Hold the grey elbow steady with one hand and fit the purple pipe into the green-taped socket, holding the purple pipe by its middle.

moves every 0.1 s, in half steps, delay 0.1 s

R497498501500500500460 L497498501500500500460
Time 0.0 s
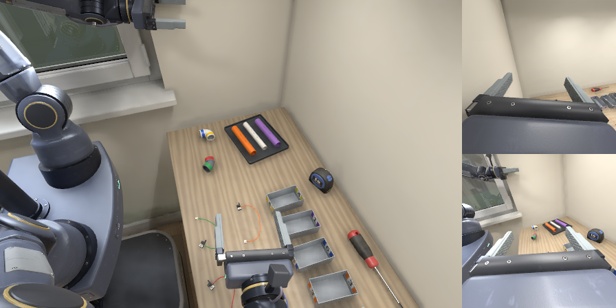C548 R504625313489507599599513510110e457563250 L466574439599512511509514401110e342535403

R497500508496506499500 L503504499501500503460
R496504521491516499500 L508514498500502507460
R495510537487530498500 L516524498498504513500
R493514551479542499500 L523530498498504518460
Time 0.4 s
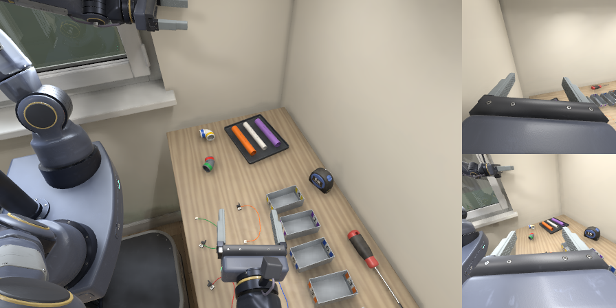C548 R503626317501513599599513497082e454558251 L468576438598517509507514401085e345534405

R492514557476550501500 L530540498497504522460
R492516557476552504500 L535548497498506525467
R492516549478548505500 L535548494498508525500
R491514539481542507500 L531542496497508522500
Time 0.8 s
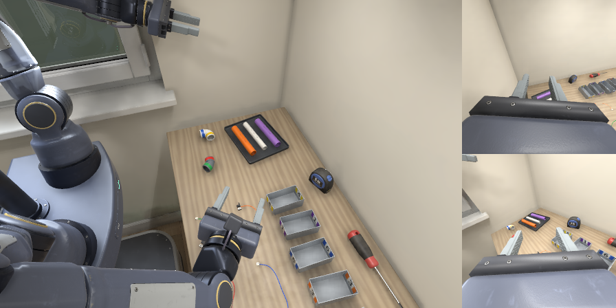C548 R502630330536529588591511459070e444547255 L476586438594535504500513401037e355533410

R490512537483540508500 L527538496499508521500
R493512533486538507500e491476539 L524536496501508517500
R491512532487536508500e498474558 L524534496502508516500
R492512531489536510500e498474573 L524534496500508514500
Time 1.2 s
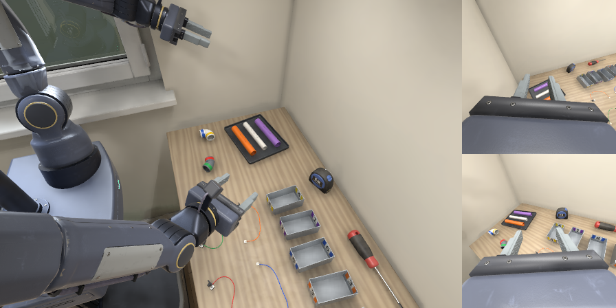C548 R500633338557542571575510434070e441542264 L482595437588547499492512401037e365532414

R493510522491530506500e494478568 L517526497500506512500
R494506513495520504500e494486549 L509516497501504510500
R496502507496514502500e496490536 L507508497501504506500
R496508507497510505500e494486553 L507508497501502503500
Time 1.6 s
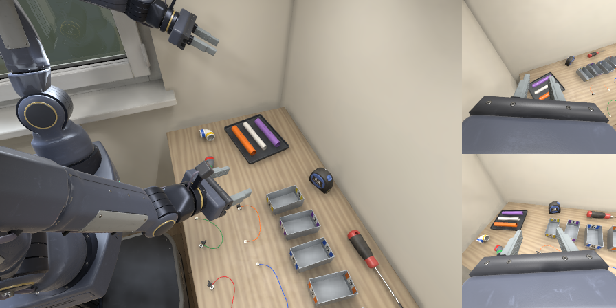C548 R499635341566547558562509422070e440538276 L486599437584554495487511401037e370533416

R495510508497510505500e481480583 L506510499501502503500
R497502508498510503500e466478600 L506510499499502504500
R496502507498510503500e460484601 L503508499499502504500
R497502508498510503500e456490603 L504506498501504503500
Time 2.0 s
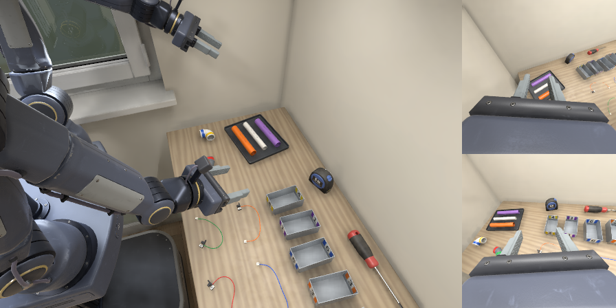C548 R498636343568551553556510418070e434534295 L487602437582556494485511402037e373533416

R497498508497512501500e450496601 L505508496501504503500
R497498508497512501500e451502592 L507508497501502506500
R496500507496510502500e452510588 L507508497501502506500
R495506511497516505500e425524618 L510514495501504506500
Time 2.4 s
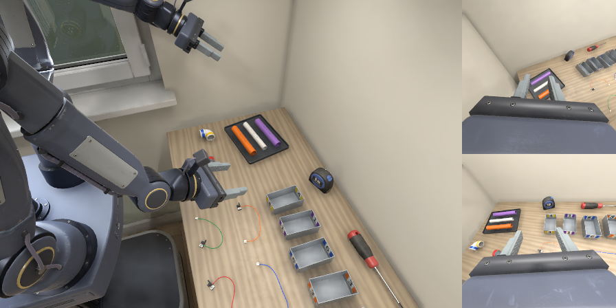C548 R498637345571553546549509413070e423534315 L489604436580559492483511402037e376533417

R493508522495528508500e391548648 L517526497502508508500
R491508528495534508500e377562637 L521532497501510513500
R487510530493540510500e389564600 L524536496503512514500
R484516535493548514500e405558569 L532546492503514517500
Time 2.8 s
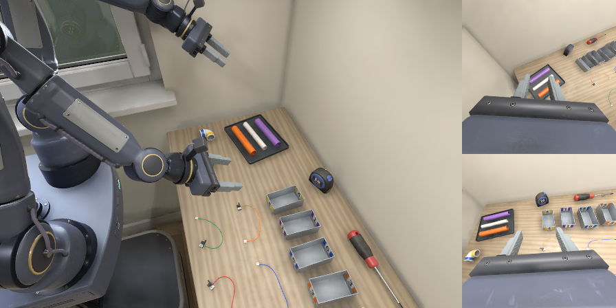C548 R496639351576560526527508404070e400546342 L493611436574566488475510404037e385535419

R481520540496556517500 L536552492503516517500
R479522539498558518500 L535552494505518515500
R475522541498558518500 L535554494505520515500
R475522541501558517500 L535554494505522515500
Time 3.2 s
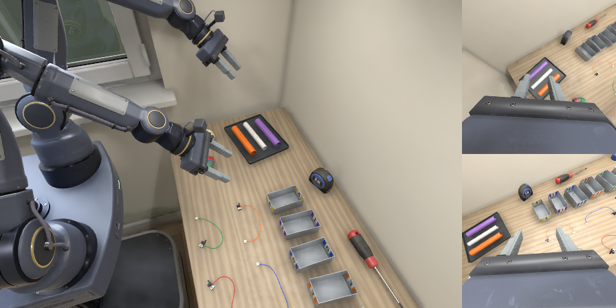C548 R492643360571570492484506402070e392553349 L502623435563575480461509409037e401541422

R475522538502558518500 L534554496504522512500
R475522538505556518500 L534554496505522510500
R474524540506558516500 L534554496506522509500
R475524538507558514500 L531554496506524509500
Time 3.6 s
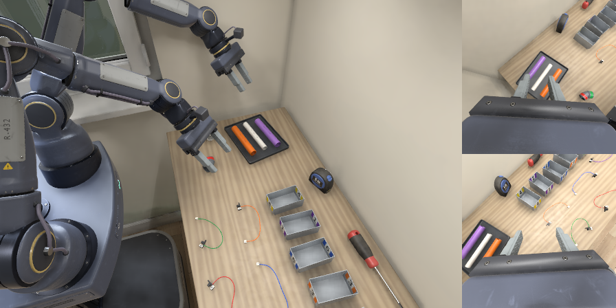C548 R487649370553578467443504418070e405555352 L510635435552581473445508417037e415550425

R475526538508558513500 L531554496505526508500
R476526540510556511500 L531554496503526507500
R475528541511556509500 L530554498504526505500
R474530540511558509500 L528556497504526505500
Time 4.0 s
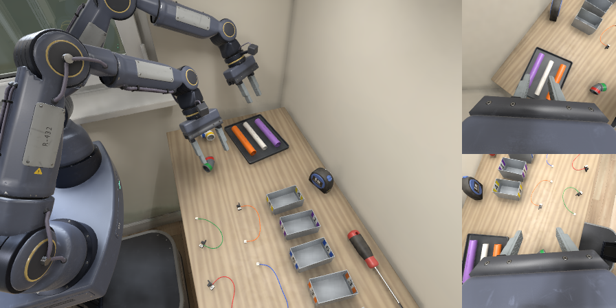C548 R481655380529585455413503450070e423563354 L517648435541585466429506430037e428563428

R475532538512558508500 L528554497502526504500
R478534538513558506500 L525552498503526502500
R479534536514556504500 L522546500502524501500
R481534533512552503500 L517538499500520500500
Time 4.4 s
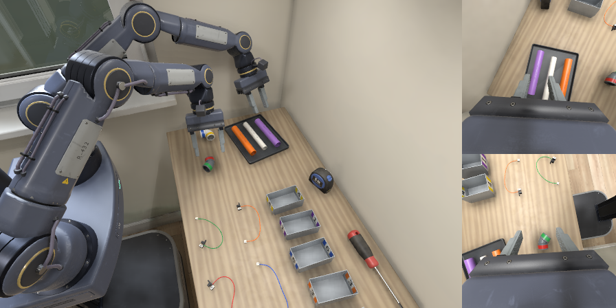C548 R477662389505590456400501492070e438573354 L523660435531586460416505446037e437579429

R482530527511546502500 L513530499500516500500
R488524518507534500500 L508520498502512501500
R493514510504520501500 L505510496502508501500
R493506503503510499500e519512493 L502504497
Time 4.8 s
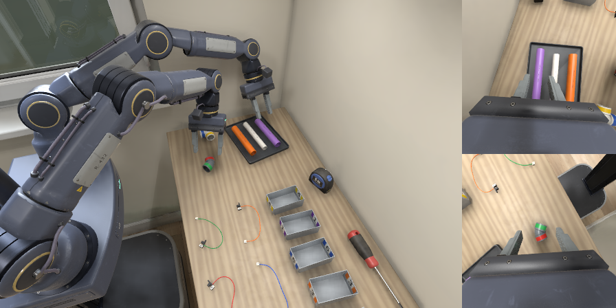C548 R474668394493592461402500519070e445580354 L525665435527587458411505454037e441589429

hold
R498498499502500501500
L498498499
hold
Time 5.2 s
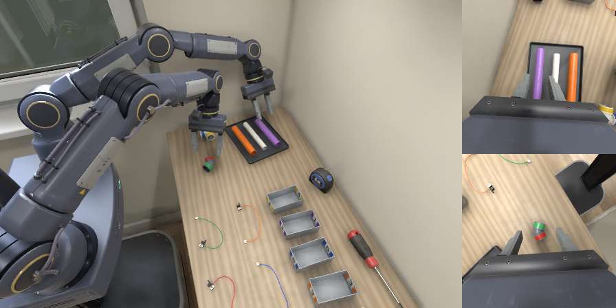C548 R474668394492592462402500520070e447580353 L525666435527587458411505454037e442590429

hold
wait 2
R498498496 L496496495
L496494495
R498498496
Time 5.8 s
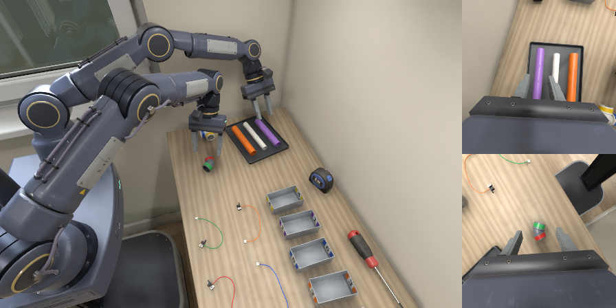C548 R474668394492592462402500520070e447580352 L525665435527587458411505454037e441589429

hold
hold
R499514494500500500482e511512498 L502516489
R498532492e520522494 L505534482
R498548492500498500500e525532495 L508550477
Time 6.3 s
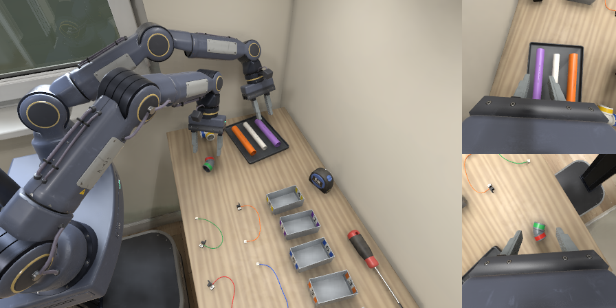C548 R474670393492592462402500520070e449582352 L526668434526587458411505454037e443591428

R496552495e522538500 L510556478
R497548498 L508550484
R499534497 L505536489
R499522497 L502524489
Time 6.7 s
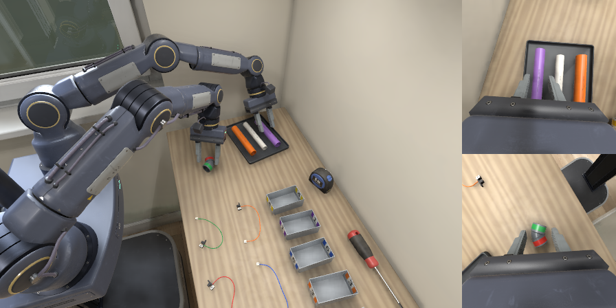C548 R473681393492592461402500520052e452588352 L528679430526587458411505454037e445599427

R498514496 L501516491
L501506496
R498500499
hold
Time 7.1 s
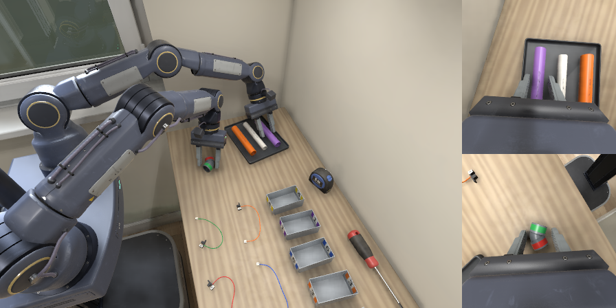C548 R473684392492592462402500520052e452589352 L529682429527587458411505454037e446601426

R499498497500500500460 L497498498500500500463
R498500496500500500460
R499500497500500500460
hold
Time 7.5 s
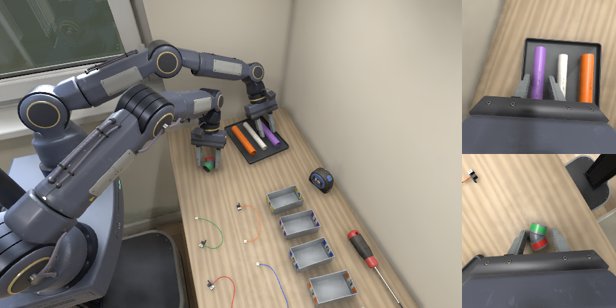C548 R474684392492592461402500520052e452590353 L528682429527587457411505454037e446601427

hold
R497498498501500498460
hold
hold
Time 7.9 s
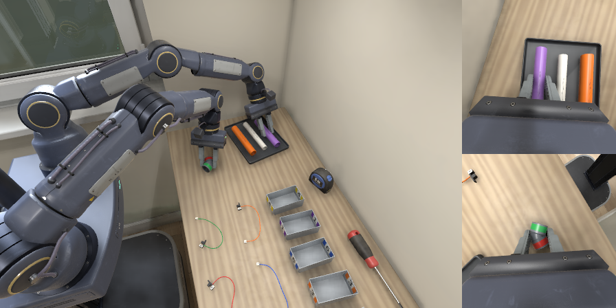C548 R473684392493592462402500520034e452589352 L528682429527587457411505454024e446601427

hold
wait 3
R499488497502494501500 L499490497
R499476497501484503500 L498478496
R501474496502468504500 L497466498
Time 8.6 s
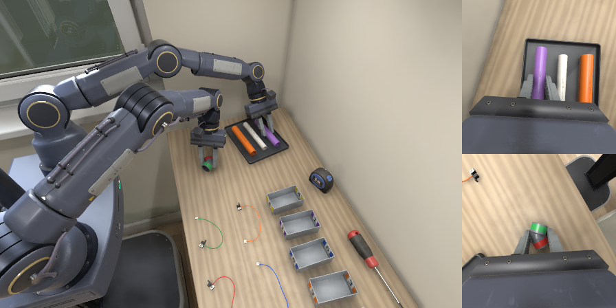C548 R474681392494592462401499514034e452587352 L528681429527587457411505454024e445599427

R499480494503456507500 L494460498
R500482493503448509500 L486454493498502503500
R498482492503444509500 L473452490496506507500
R498484492502444508500 L457464486495508511500
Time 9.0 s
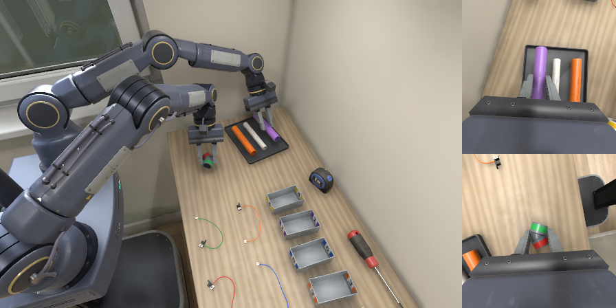C548 R474678391502593463403493477034e452581349 L526672428524586456410502456024e444592427

R497486491501442510500 L444478480494508513500
R497488491501442510500 L436490477493508514500
R498488489499444509500 L434494476493508517500
R496492488496444509500 L433498478492510519500
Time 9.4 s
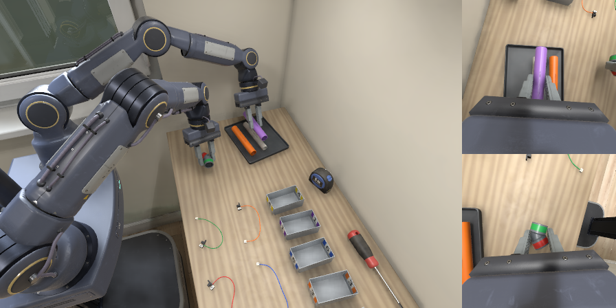C548 R473675390511593466423486437034e452576346 L513669424512586450408490461024e440583428

R496492488496444509500 L435498479492512519500
R498492489495444508500 L434498481492512519500
R498492489495442508500e499484490 L433496478494510520500
R496494488495442508500 L432496477493510522500
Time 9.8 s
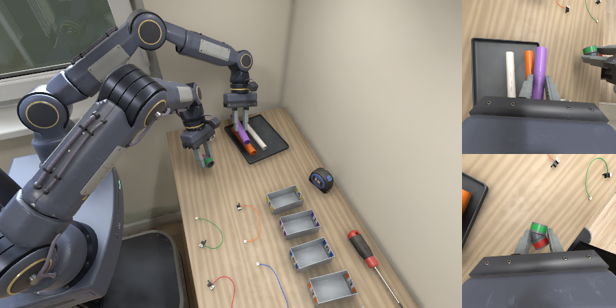C548 R473674388519593469459479411034e453573343 L498669420495584445408475470024e438579428

R496494488494444506500 L433496478493512522500
R496496488492442505500 L432498479495512523500
R495496490492442505500 L434498481496512521500
R495496490491444503500 L434496481496510521500
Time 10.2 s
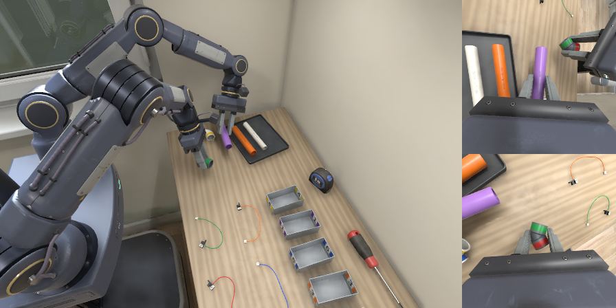C548 R472673386528593474501473404034e453569340 L484669415477579443411459479024e437576427

R496496488491444503500 L434496481497510519500
R498494489490444501500 L435496479495510518500
R497494491490444501500 L437496476496510517500
R495494492490442501500 L441496473498508518500
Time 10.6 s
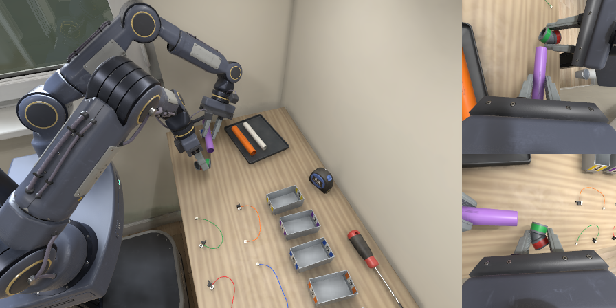C548 R472672384536591481542466416034e453566337 L470668411462573443417446487024e436573426

R497494491491444499500 L451496468498508513500
R495496490491442496500 L461500465500506512500
R495494492492444495500 L472498463499504509500
R497494493492444495500 L485498464498504506500
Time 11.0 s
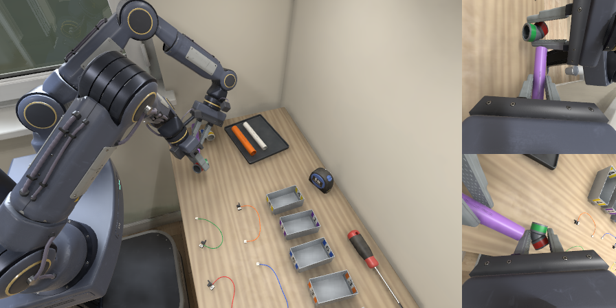C548 R470672382544589492572459444034e452562334 L462668405454569444421439490024e436571424

R498494496494444494500 L495500468
R495494497495444492500 L501500477
R492492497495442492500
R489492495495442492500 L502498494
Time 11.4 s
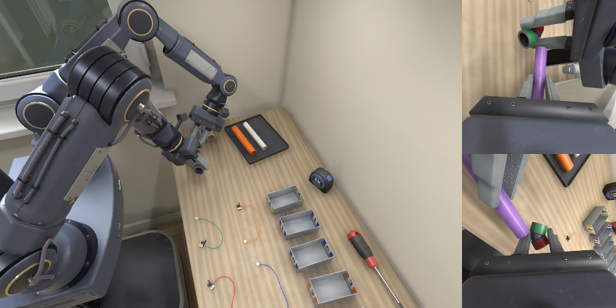C548 R470671381549587508586453482034e452558329 L461668401452568445422438492024e437571422

R492494490495444492500
R491494492497444491500
R488494492499444490500
R485494490500446493500
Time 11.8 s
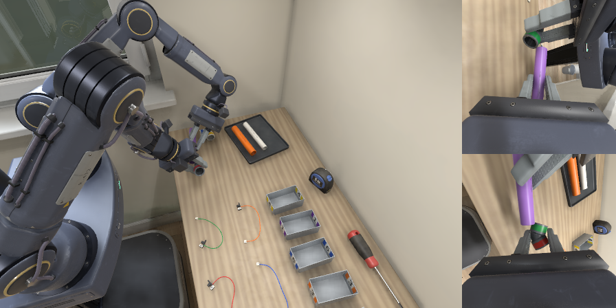C548 R469670379548584527582446520034e452554323 L461668401451568445422438492024e437571422

R485494490500450493500
R490496489502462494500
R493496493501476496500
R496496495501488498500 L500498493
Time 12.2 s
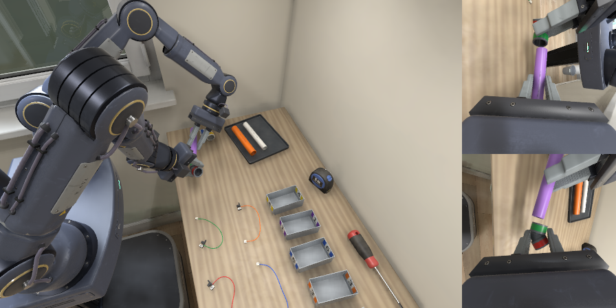C548 R466669377542582540570443543034e455553317 L461668401453568444422438491024e437571422

L499498490
R498500499500500500500 L499498490
L500500493
L500500493
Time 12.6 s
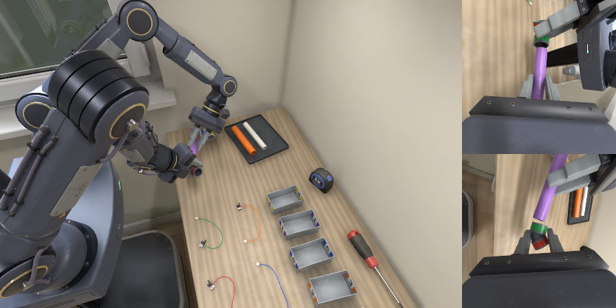C548 R466669377541581541569443544034e455553316 L461668399452568444422438491024e437570422

R499498497 L499498494
L498498496
hold
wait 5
L501498498498496499500
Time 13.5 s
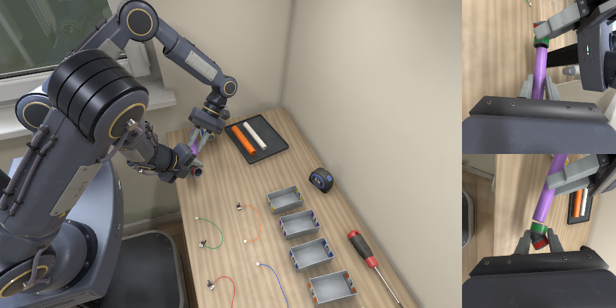C548 R466669377541581541569443544034e455553316 L461668399453568444422438491024e437570421

L504496498497494501500
L504496498497496501500
L501498498498498499500
hold
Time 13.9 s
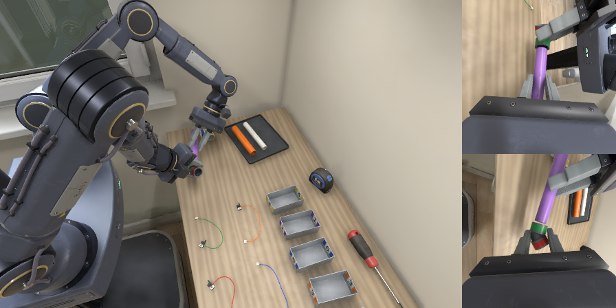C548 R466669377541581541569443544034e455553316 L462668399454567442422438490024e437571422

hold
hold
L500498493
L499498487500498500500
R499498502 L498498484
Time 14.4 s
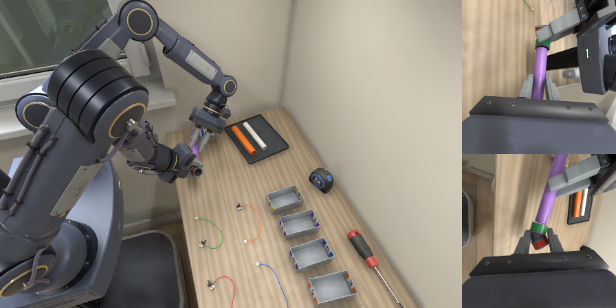C548 R466669377541581541569443544034e455553316 L462668397455567441422438490024e437571422

R498498506503498499500 L500498481498498499500
R497498508 L501498479498498489500
R497498512 L501498477498500477500
R496496514504498501500 L500496478501500469500
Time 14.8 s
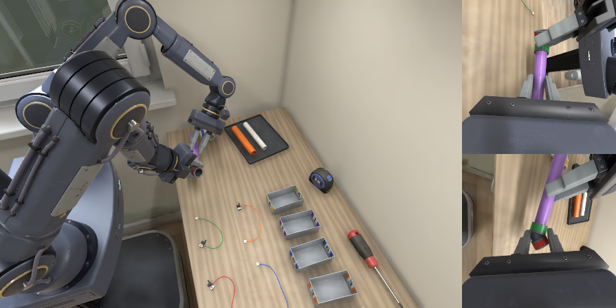C548 R467669377541581541569443544034e455553317 L463668395461571441417445489024e435567422

R495496516 L503496478499498466500
R495496516504496501500 L503496478498498463500
L501496479499500461500
L503496478499500461500
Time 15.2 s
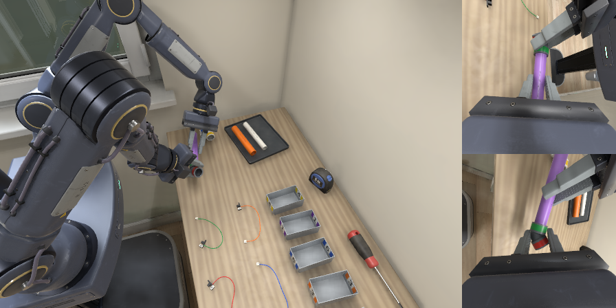C548 R467669378541581542569442544034e456554316 L463668394480580444406468488025e426559424

L501498479499498461500
L501498479500500460500
L501498479500500460500
L501498479500500460500
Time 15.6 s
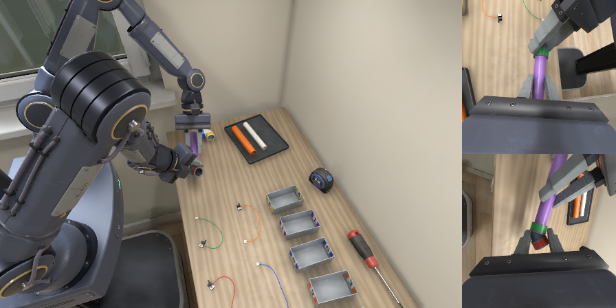C548 R467669378541581542569442544034e456554316 L463668393504584446401497488024e417553428

L503496481499500461500
L501496479499502461500
R494496513 L500496481500502464500
R495496508502498501500 L500496486499500476500
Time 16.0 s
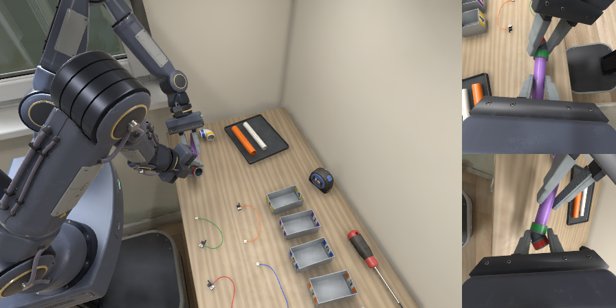C548 R467669378542581542569442544034e456554316 L463668393526582448404523488024e408554436

R495498504 L500498493
R497498498501500503500 L501498498499502497500
R497498493499500502500 L501500503501500498500
R497500491497500501500 L498500506504498498500
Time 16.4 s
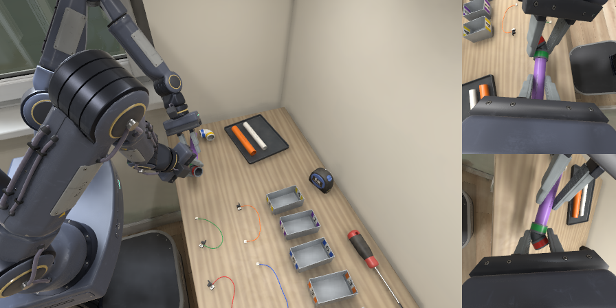C548 R467669378542581541569442544034e455553317 L463667392529580448404527488024e407554438

R498500489 L499500509
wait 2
L501500510
hold
L501500510504498498531
R498500492 L500500507
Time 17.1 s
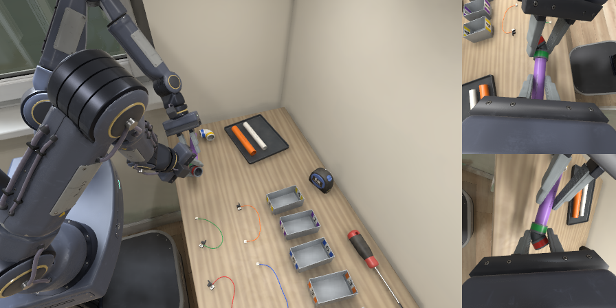C548 R466669378542581541569442544034e455553317 L463668392529580448404527488024e406554438

R498500496 L502500504503500499500
L501498503
R498500496501500503500 L498494503503498499540
R499506497500500507500 L492480509501498498528
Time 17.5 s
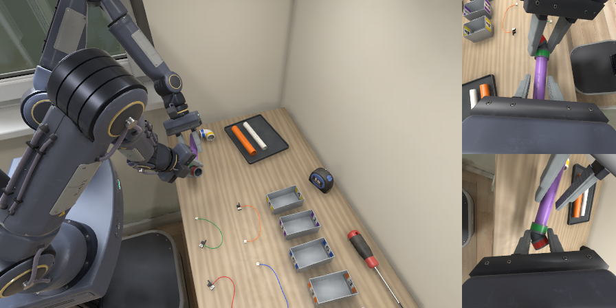C548 R466669377541582540569443545034e455553317 L463667393529581448404527488049e406554438

R499512497498498513500 L488464518
R497516498496498521500 L484450525e455466485
R495518497496498528500 L484442525e451462480
R495514497497498527500 L486448517e459468478
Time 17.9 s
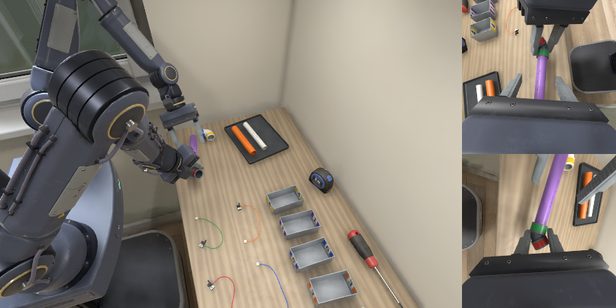C548 R466672377530587539576454546034e455553316 L461659398530580449405528488070e396547434

R495512497499498521500 L492460509e473478482
R491518496497500519500e438486565 L496464507e477484485
R497510498498500518500e397482602 L496466507
R499502504500500522500e402498598 L492462509
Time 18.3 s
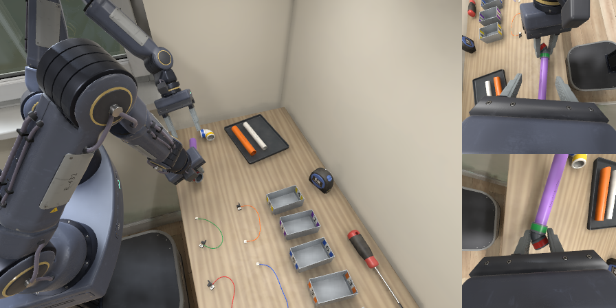C548 R465676376514592537582469548034e442550329 L459650400530581449405528488070e390542430

R499504504500500529500 L493460507
R496516495495502533500 L496474502
R497518493497504534500
R496518495497502529500
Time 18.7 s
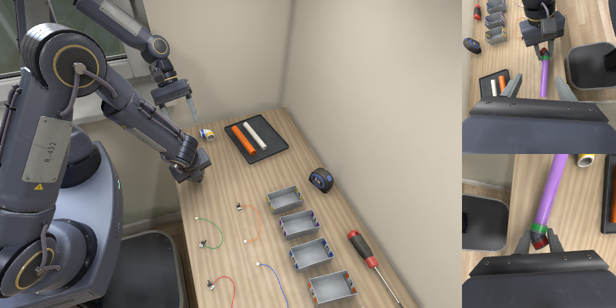C548 R465678377494593535587488548034e437555340 L458644402530581449405528488070e386540428

R498518496499502521500 L498498499
R498518499500502512500
R501518498499500504531
R501510498
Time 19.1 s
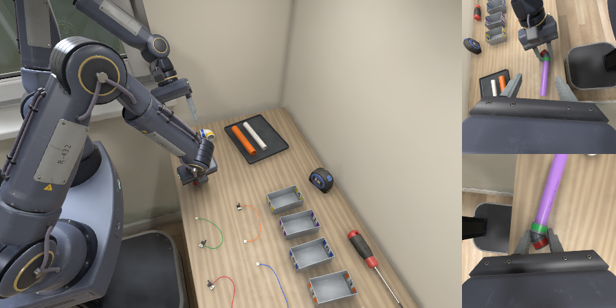C548 R465682377482592534589500546034e441560342 L458644402530580449405528488070e386540428

R501504498
hold
hold
hold
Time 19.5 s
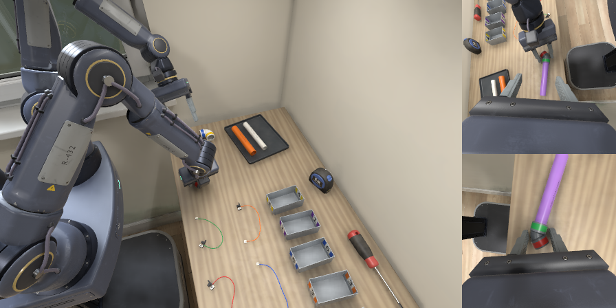C548 R465684377482592534588501547058e441560343 L458644402530580449405528488070e386540428

hold
hold
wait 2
R499480494501500498505
R501458491
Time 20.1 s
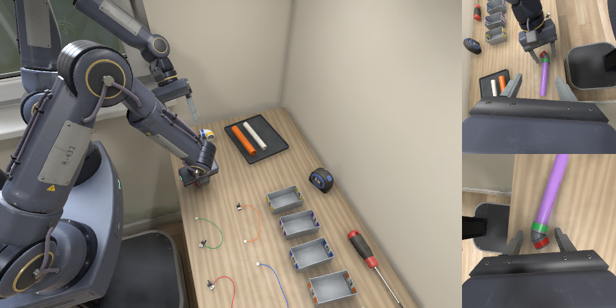C548 R465682377482592534588500547065e441559342 L458644402530580449405528488070e386540428

R502438482
R503428473
R504426464
R505430460
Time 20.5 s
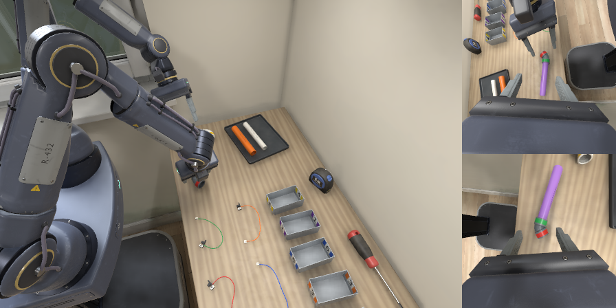C548 R466667372482592534588499547070e435549334 L458644402530580449405528488070e386540428

R504446464
R501460472
R499480483
R499494494
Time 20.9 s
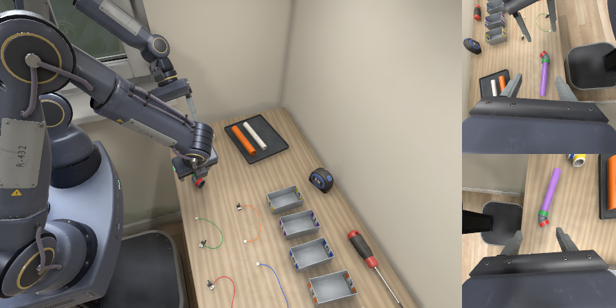C548 R467659366482592534588500547070e431543328 L458644402530580449405528488070e386540428

hold
hold
R498510506507500504482
R497522515513500509500
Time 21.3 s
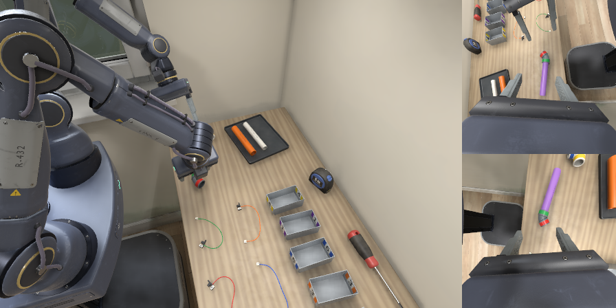C548 R467660367481591536588500547070e433544328 L458644402530580449405528488070e386540428

R497530522519500510500
R497532527526500512500e565534492
R496536528529500514500
R496540528531502515500
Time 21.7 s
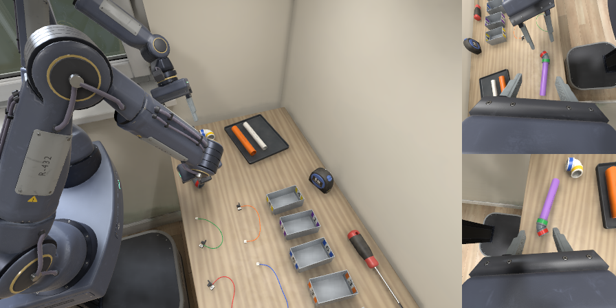C548 R466667373472582551588500547052e446551327 L458644402530580449405528488070e386539428

R495548523524502511500
R493554517513500506500
R492552512
R496542507
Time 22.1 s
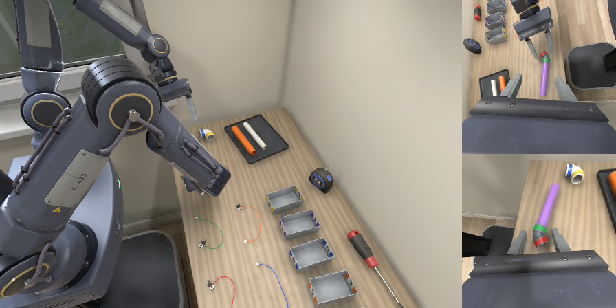C548 R465679377468574560588501547052e458563327 L458644402530580449405528488070e386539428

R496528502
R497518501
hold
hold
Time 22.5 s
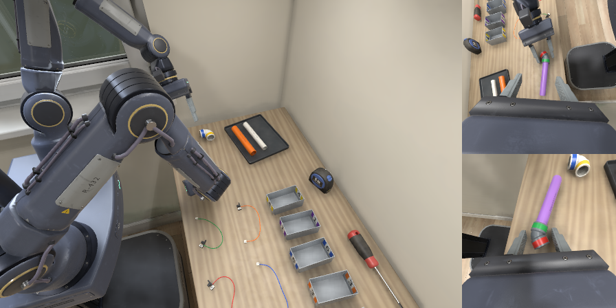C548 R465683378468574560588501547052e460566328 L458644402530580449405528488070e386539428

R498498499501500498460
R498500499501500498460
R498500499502500501460
R498500499502500501460
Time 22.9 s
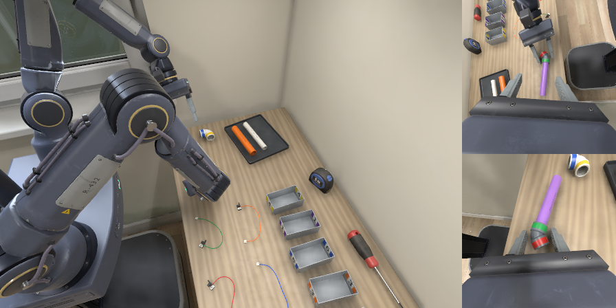C548 R465683378468573560589500547036e461567328 L458644402530580449405528488070e386539428

R499500497500500500464
hold
hold
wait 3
R498490499e491494506 L506506494498502511500
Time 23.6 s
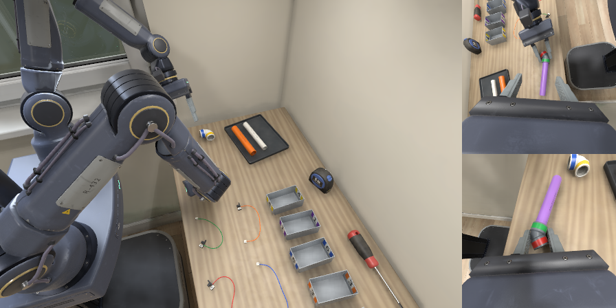C548 R465683378468573560588500547035e461567328 L458644402530580449405528488070e386540428

R499480497 L511512490495502523496
R499472497 L514518490494504534500
R498464496 L515520488492504545494
R499462494 L516520487490504551500
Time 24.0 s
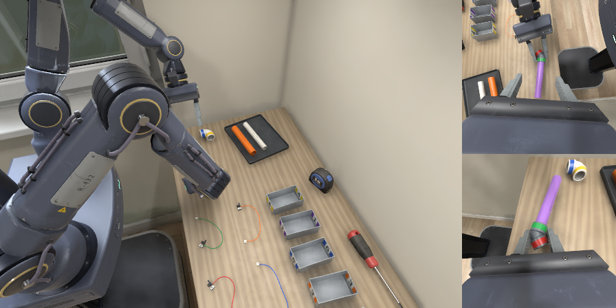C548 R465678378468573560589500546035e458562327 L461647400508582444401502489064e400545429

R500464493 L513516487490504551500
R501464491 L513516487491504554500
R500464488 L513516487490502556497
R500466488 L515514488491502554500
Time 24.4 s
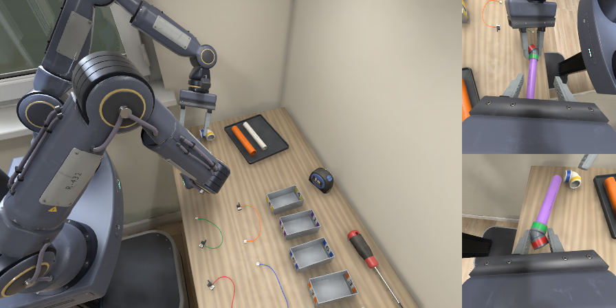C548 R465670376468573560589500546035e454556324 L465651398474574438408461493061e421557429

R501468491 L515512488491502554497
R501474491 L518514488493500555500
R500484493 L517518485494500553496
R498492496 L508530481495500544500
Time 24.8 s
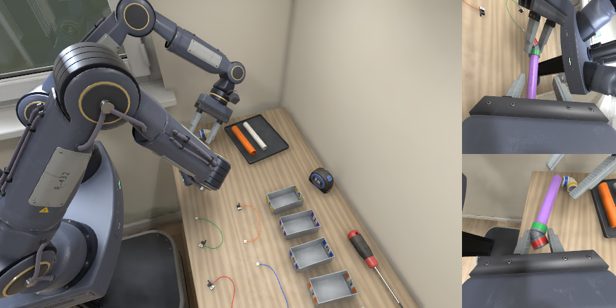C548 R466665374468573560589500546035e452553322 L469655396446553434432427497054e438576425

L494540480497500534497
R498498499 L474538481498500518500
L463532483
L469520489
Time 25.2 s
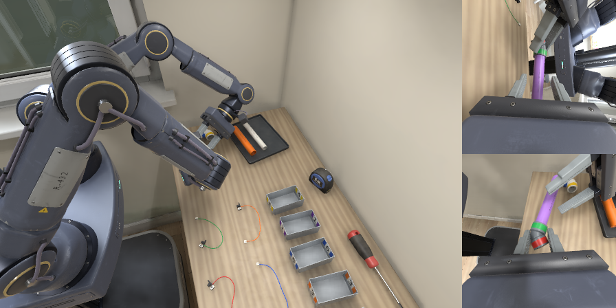C548 R466665374468573560589500547035e452552322 L465663392438542434445417499051e443585424

L480512494
L489506498
hold
hold
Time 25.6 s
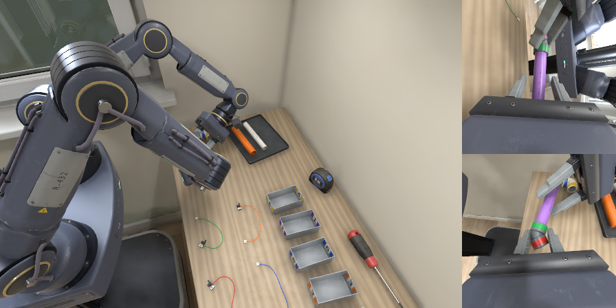C548 R466665374468573560589500547035e452552322 L462665391439543433444417498051e443585424

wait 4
R497498501
hold
hold
hold
L497498498500500500460
L497498498500500500460
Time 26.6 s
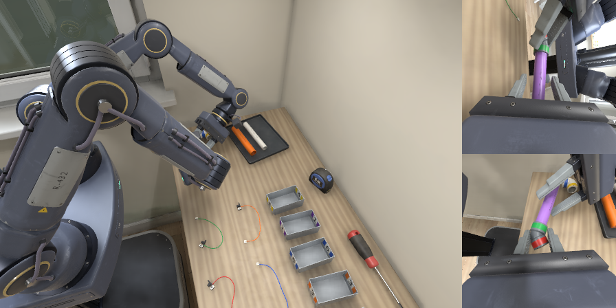C548 R466665375468573560589500547035e451552322 L462665391439543433444417498051e443584424

L498500499500500500460
hold
hold
L498498499500500500460
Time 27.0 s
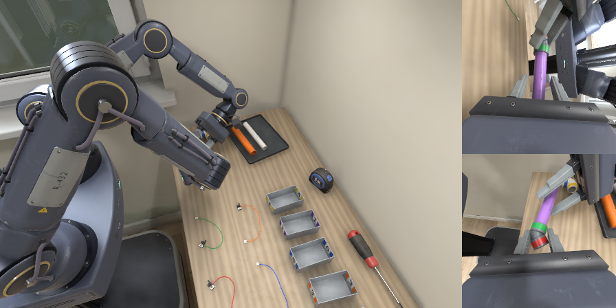C548 R466665375468573560589500547035e451552322 L462665391439542433444417499033e443585424

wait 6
R499498502 L499498494
R499498504503500499500 L498498492498498499500
R497498508 L499500487499496494500
R498498511 L500500486499496487500
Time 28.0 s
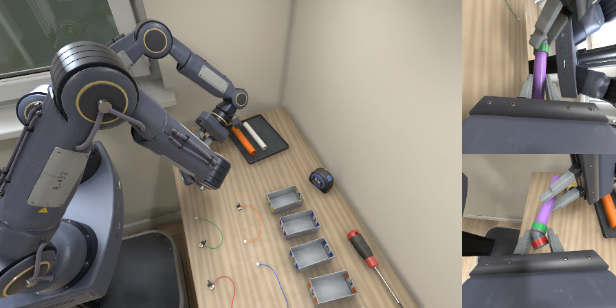C548 R466665375468573560588500547035e452552322 L462665391439543433444417498024e442584425

R497498512503502502500 L500498486499498476500
L501498484500498467500
L501498484501498465500
L501498484500498464500
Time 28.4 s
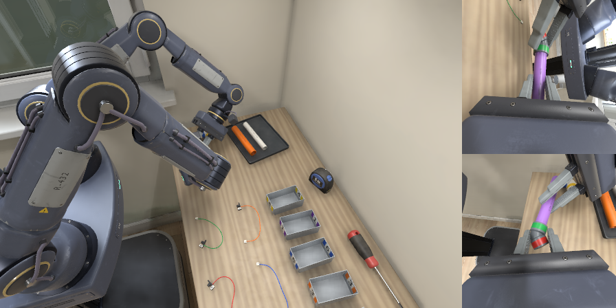C548 R466665375468573561588499547035e452553321 L462665391449554433430428496024e437576426

L501498484500498464500
L503498485500498464500e465464517
L503498485500500464500
L503498485501500462500
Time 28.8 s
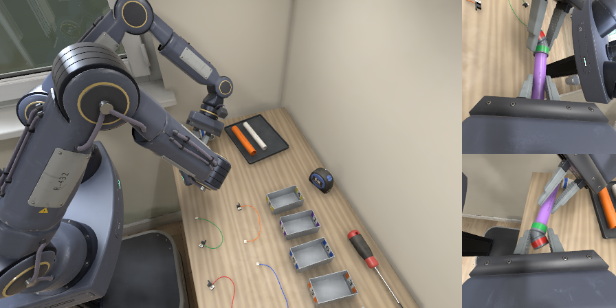C548 R466665375468573561588499547035e452553321 L463666391465566434415448493025e430567429

L503498485501498462500
L503496485500498464500
L502498487500498464500
L502498487501498462500
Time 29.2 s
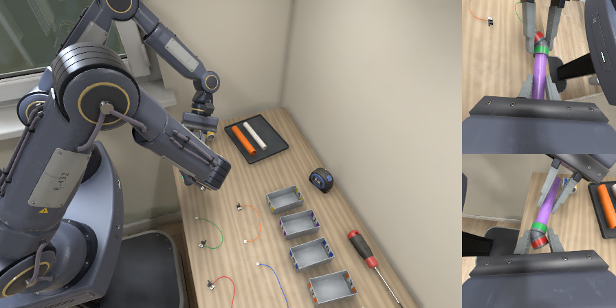C548 R466665375468573561588499547035e452553321 L463666390484575436404472492024e422561432

L502496487501500462500
L502496487500500464500
L502496487500500464500
L502496487501500462500
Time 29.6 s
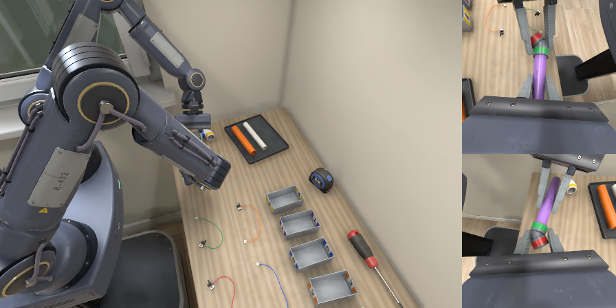C548 R466665375469573561588499547035e452553322 L464666390504578437400498490025e414557436

L503496485501500462500
L502496487501500465500
R497498505 L499496490500500478500
R496498502 L498498496499500490500
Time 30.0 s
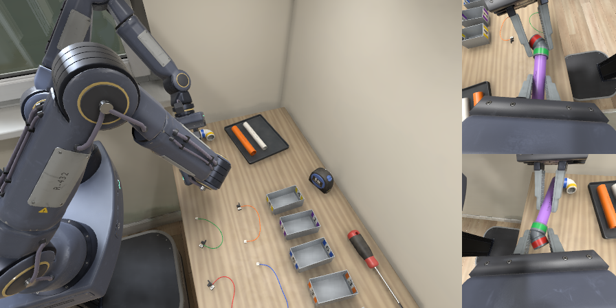C548 R466665375468573561588499547035e452553322 L464666390523576439403522490025e407558442

R497498498499502502500 L500498500501500496500
R497498493 L499498504501500498500
R498498492499500502500 L498500506
R499500490 L500500507
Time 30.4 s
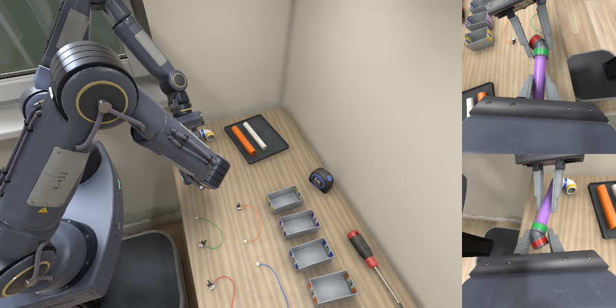C548 R466664375469573561589499546035e452552322 L464665390524575439403523490024e406558442

L500500507504498498500
hold
hold
L502500501503498499531
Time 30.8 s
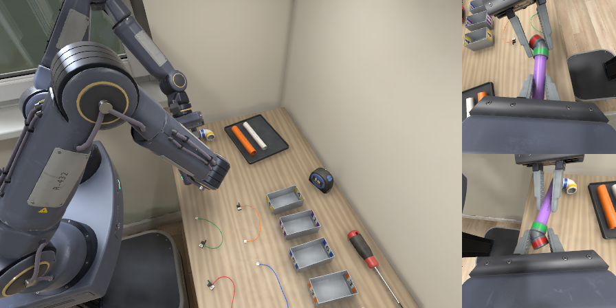C548 R466665375469573561589499546035e452552321 L464666390524575439403523490024e406558442

R500498493 L502498497501500498500
L502498497
R498502496 L497494501501498498540
R498518499e508516513 L493482510503498499531
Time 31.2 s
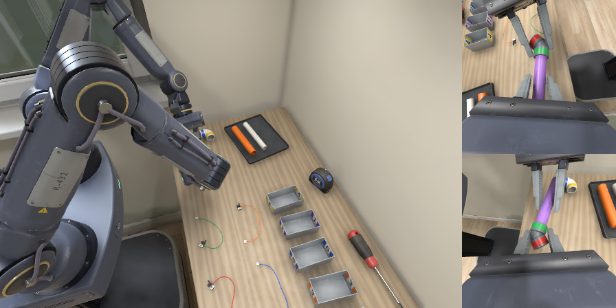C548 R466665375468573560589500546035e452553321 L465665390525575439403524490046e406558442

R498536499e518528516 L489466521
R498548499e529536514 L486452529
R501550498503500499500e533540512 L486442529
R501548498 L488436526
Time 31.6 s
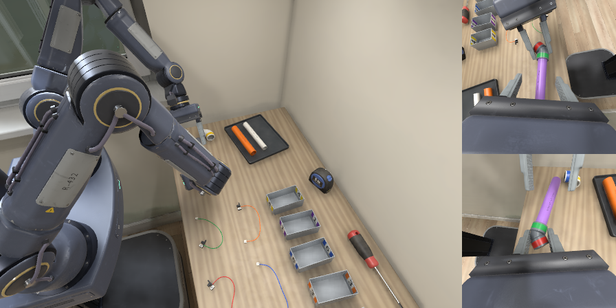C548 R466673375468573560588500547035e457560325 L462657395525576440404524490070e398550438

R499546497 L489434521
R498534499 L490442515
R498522499500502500530 L493454510
R498510499 L497474505
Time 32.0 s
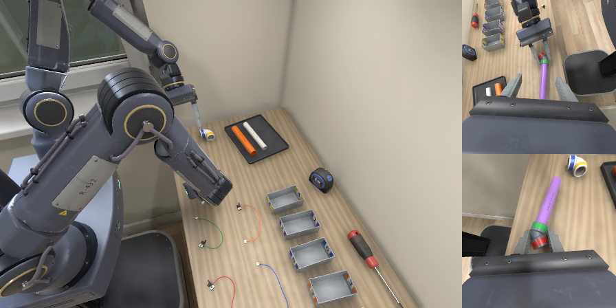C548 R466682375468572561588500547035e462566326 L460644399525576440403524490070e389543433

R499502497
hold
hold
hold
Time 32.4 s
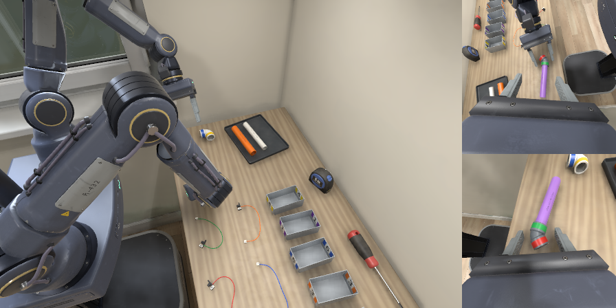C548 R466683375468572561589500546065e462567326 L460642400525576440403524490070e389543433

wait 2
R499480494500500500505
R501458491
R503440485
R502428475
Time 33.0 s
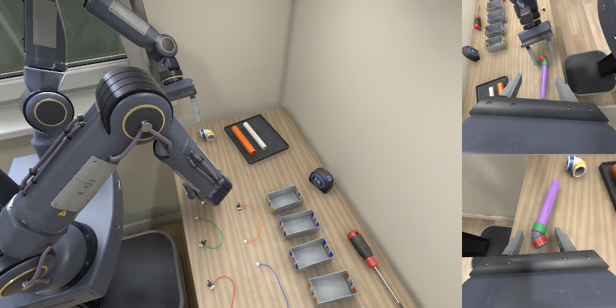C548 R466677374468572561589500546070e458560323 L460642400525576440403524490070e389543433

R504424464
R505430460e464452467
R502444463e471464474
R501462472e481476478
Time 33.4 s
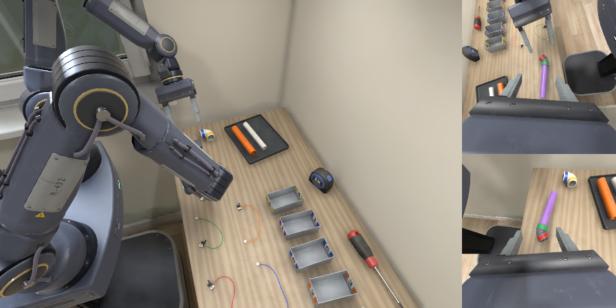C548 R467662366469573561589500546070e451549316 L460642400525576440403524490070e389543433

R500480486e492490490 L498498499
hold
R498498499
hold
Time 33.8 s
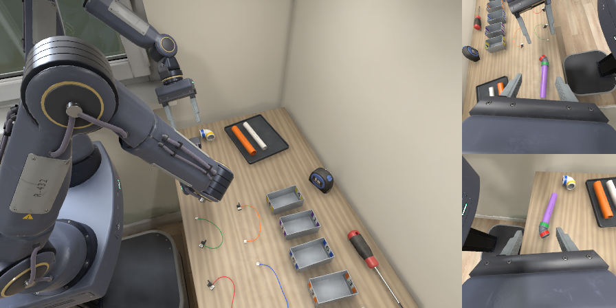C548 R468658364468573561589500546070e450547314 L460642400525576440403524490070e389543433

hold
hold
hold
hold
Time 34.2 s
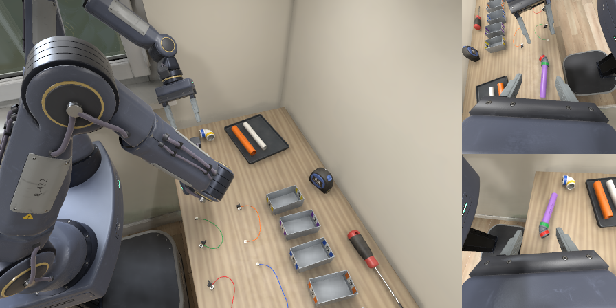C548 R468658364468573561589500546070e450547314 L460642400525576440403524490070e389543433

hold
hold
hold
hold
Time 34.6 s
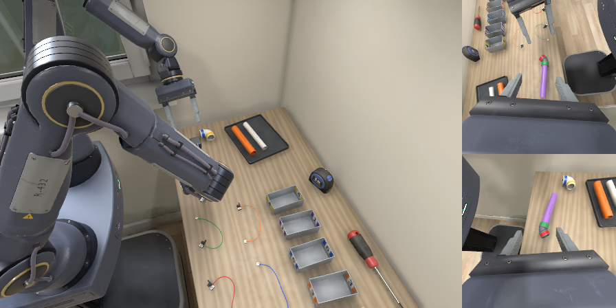C548 R468658364468573561589500546070e450547314 L460642400525576440403524490070e389543433

done
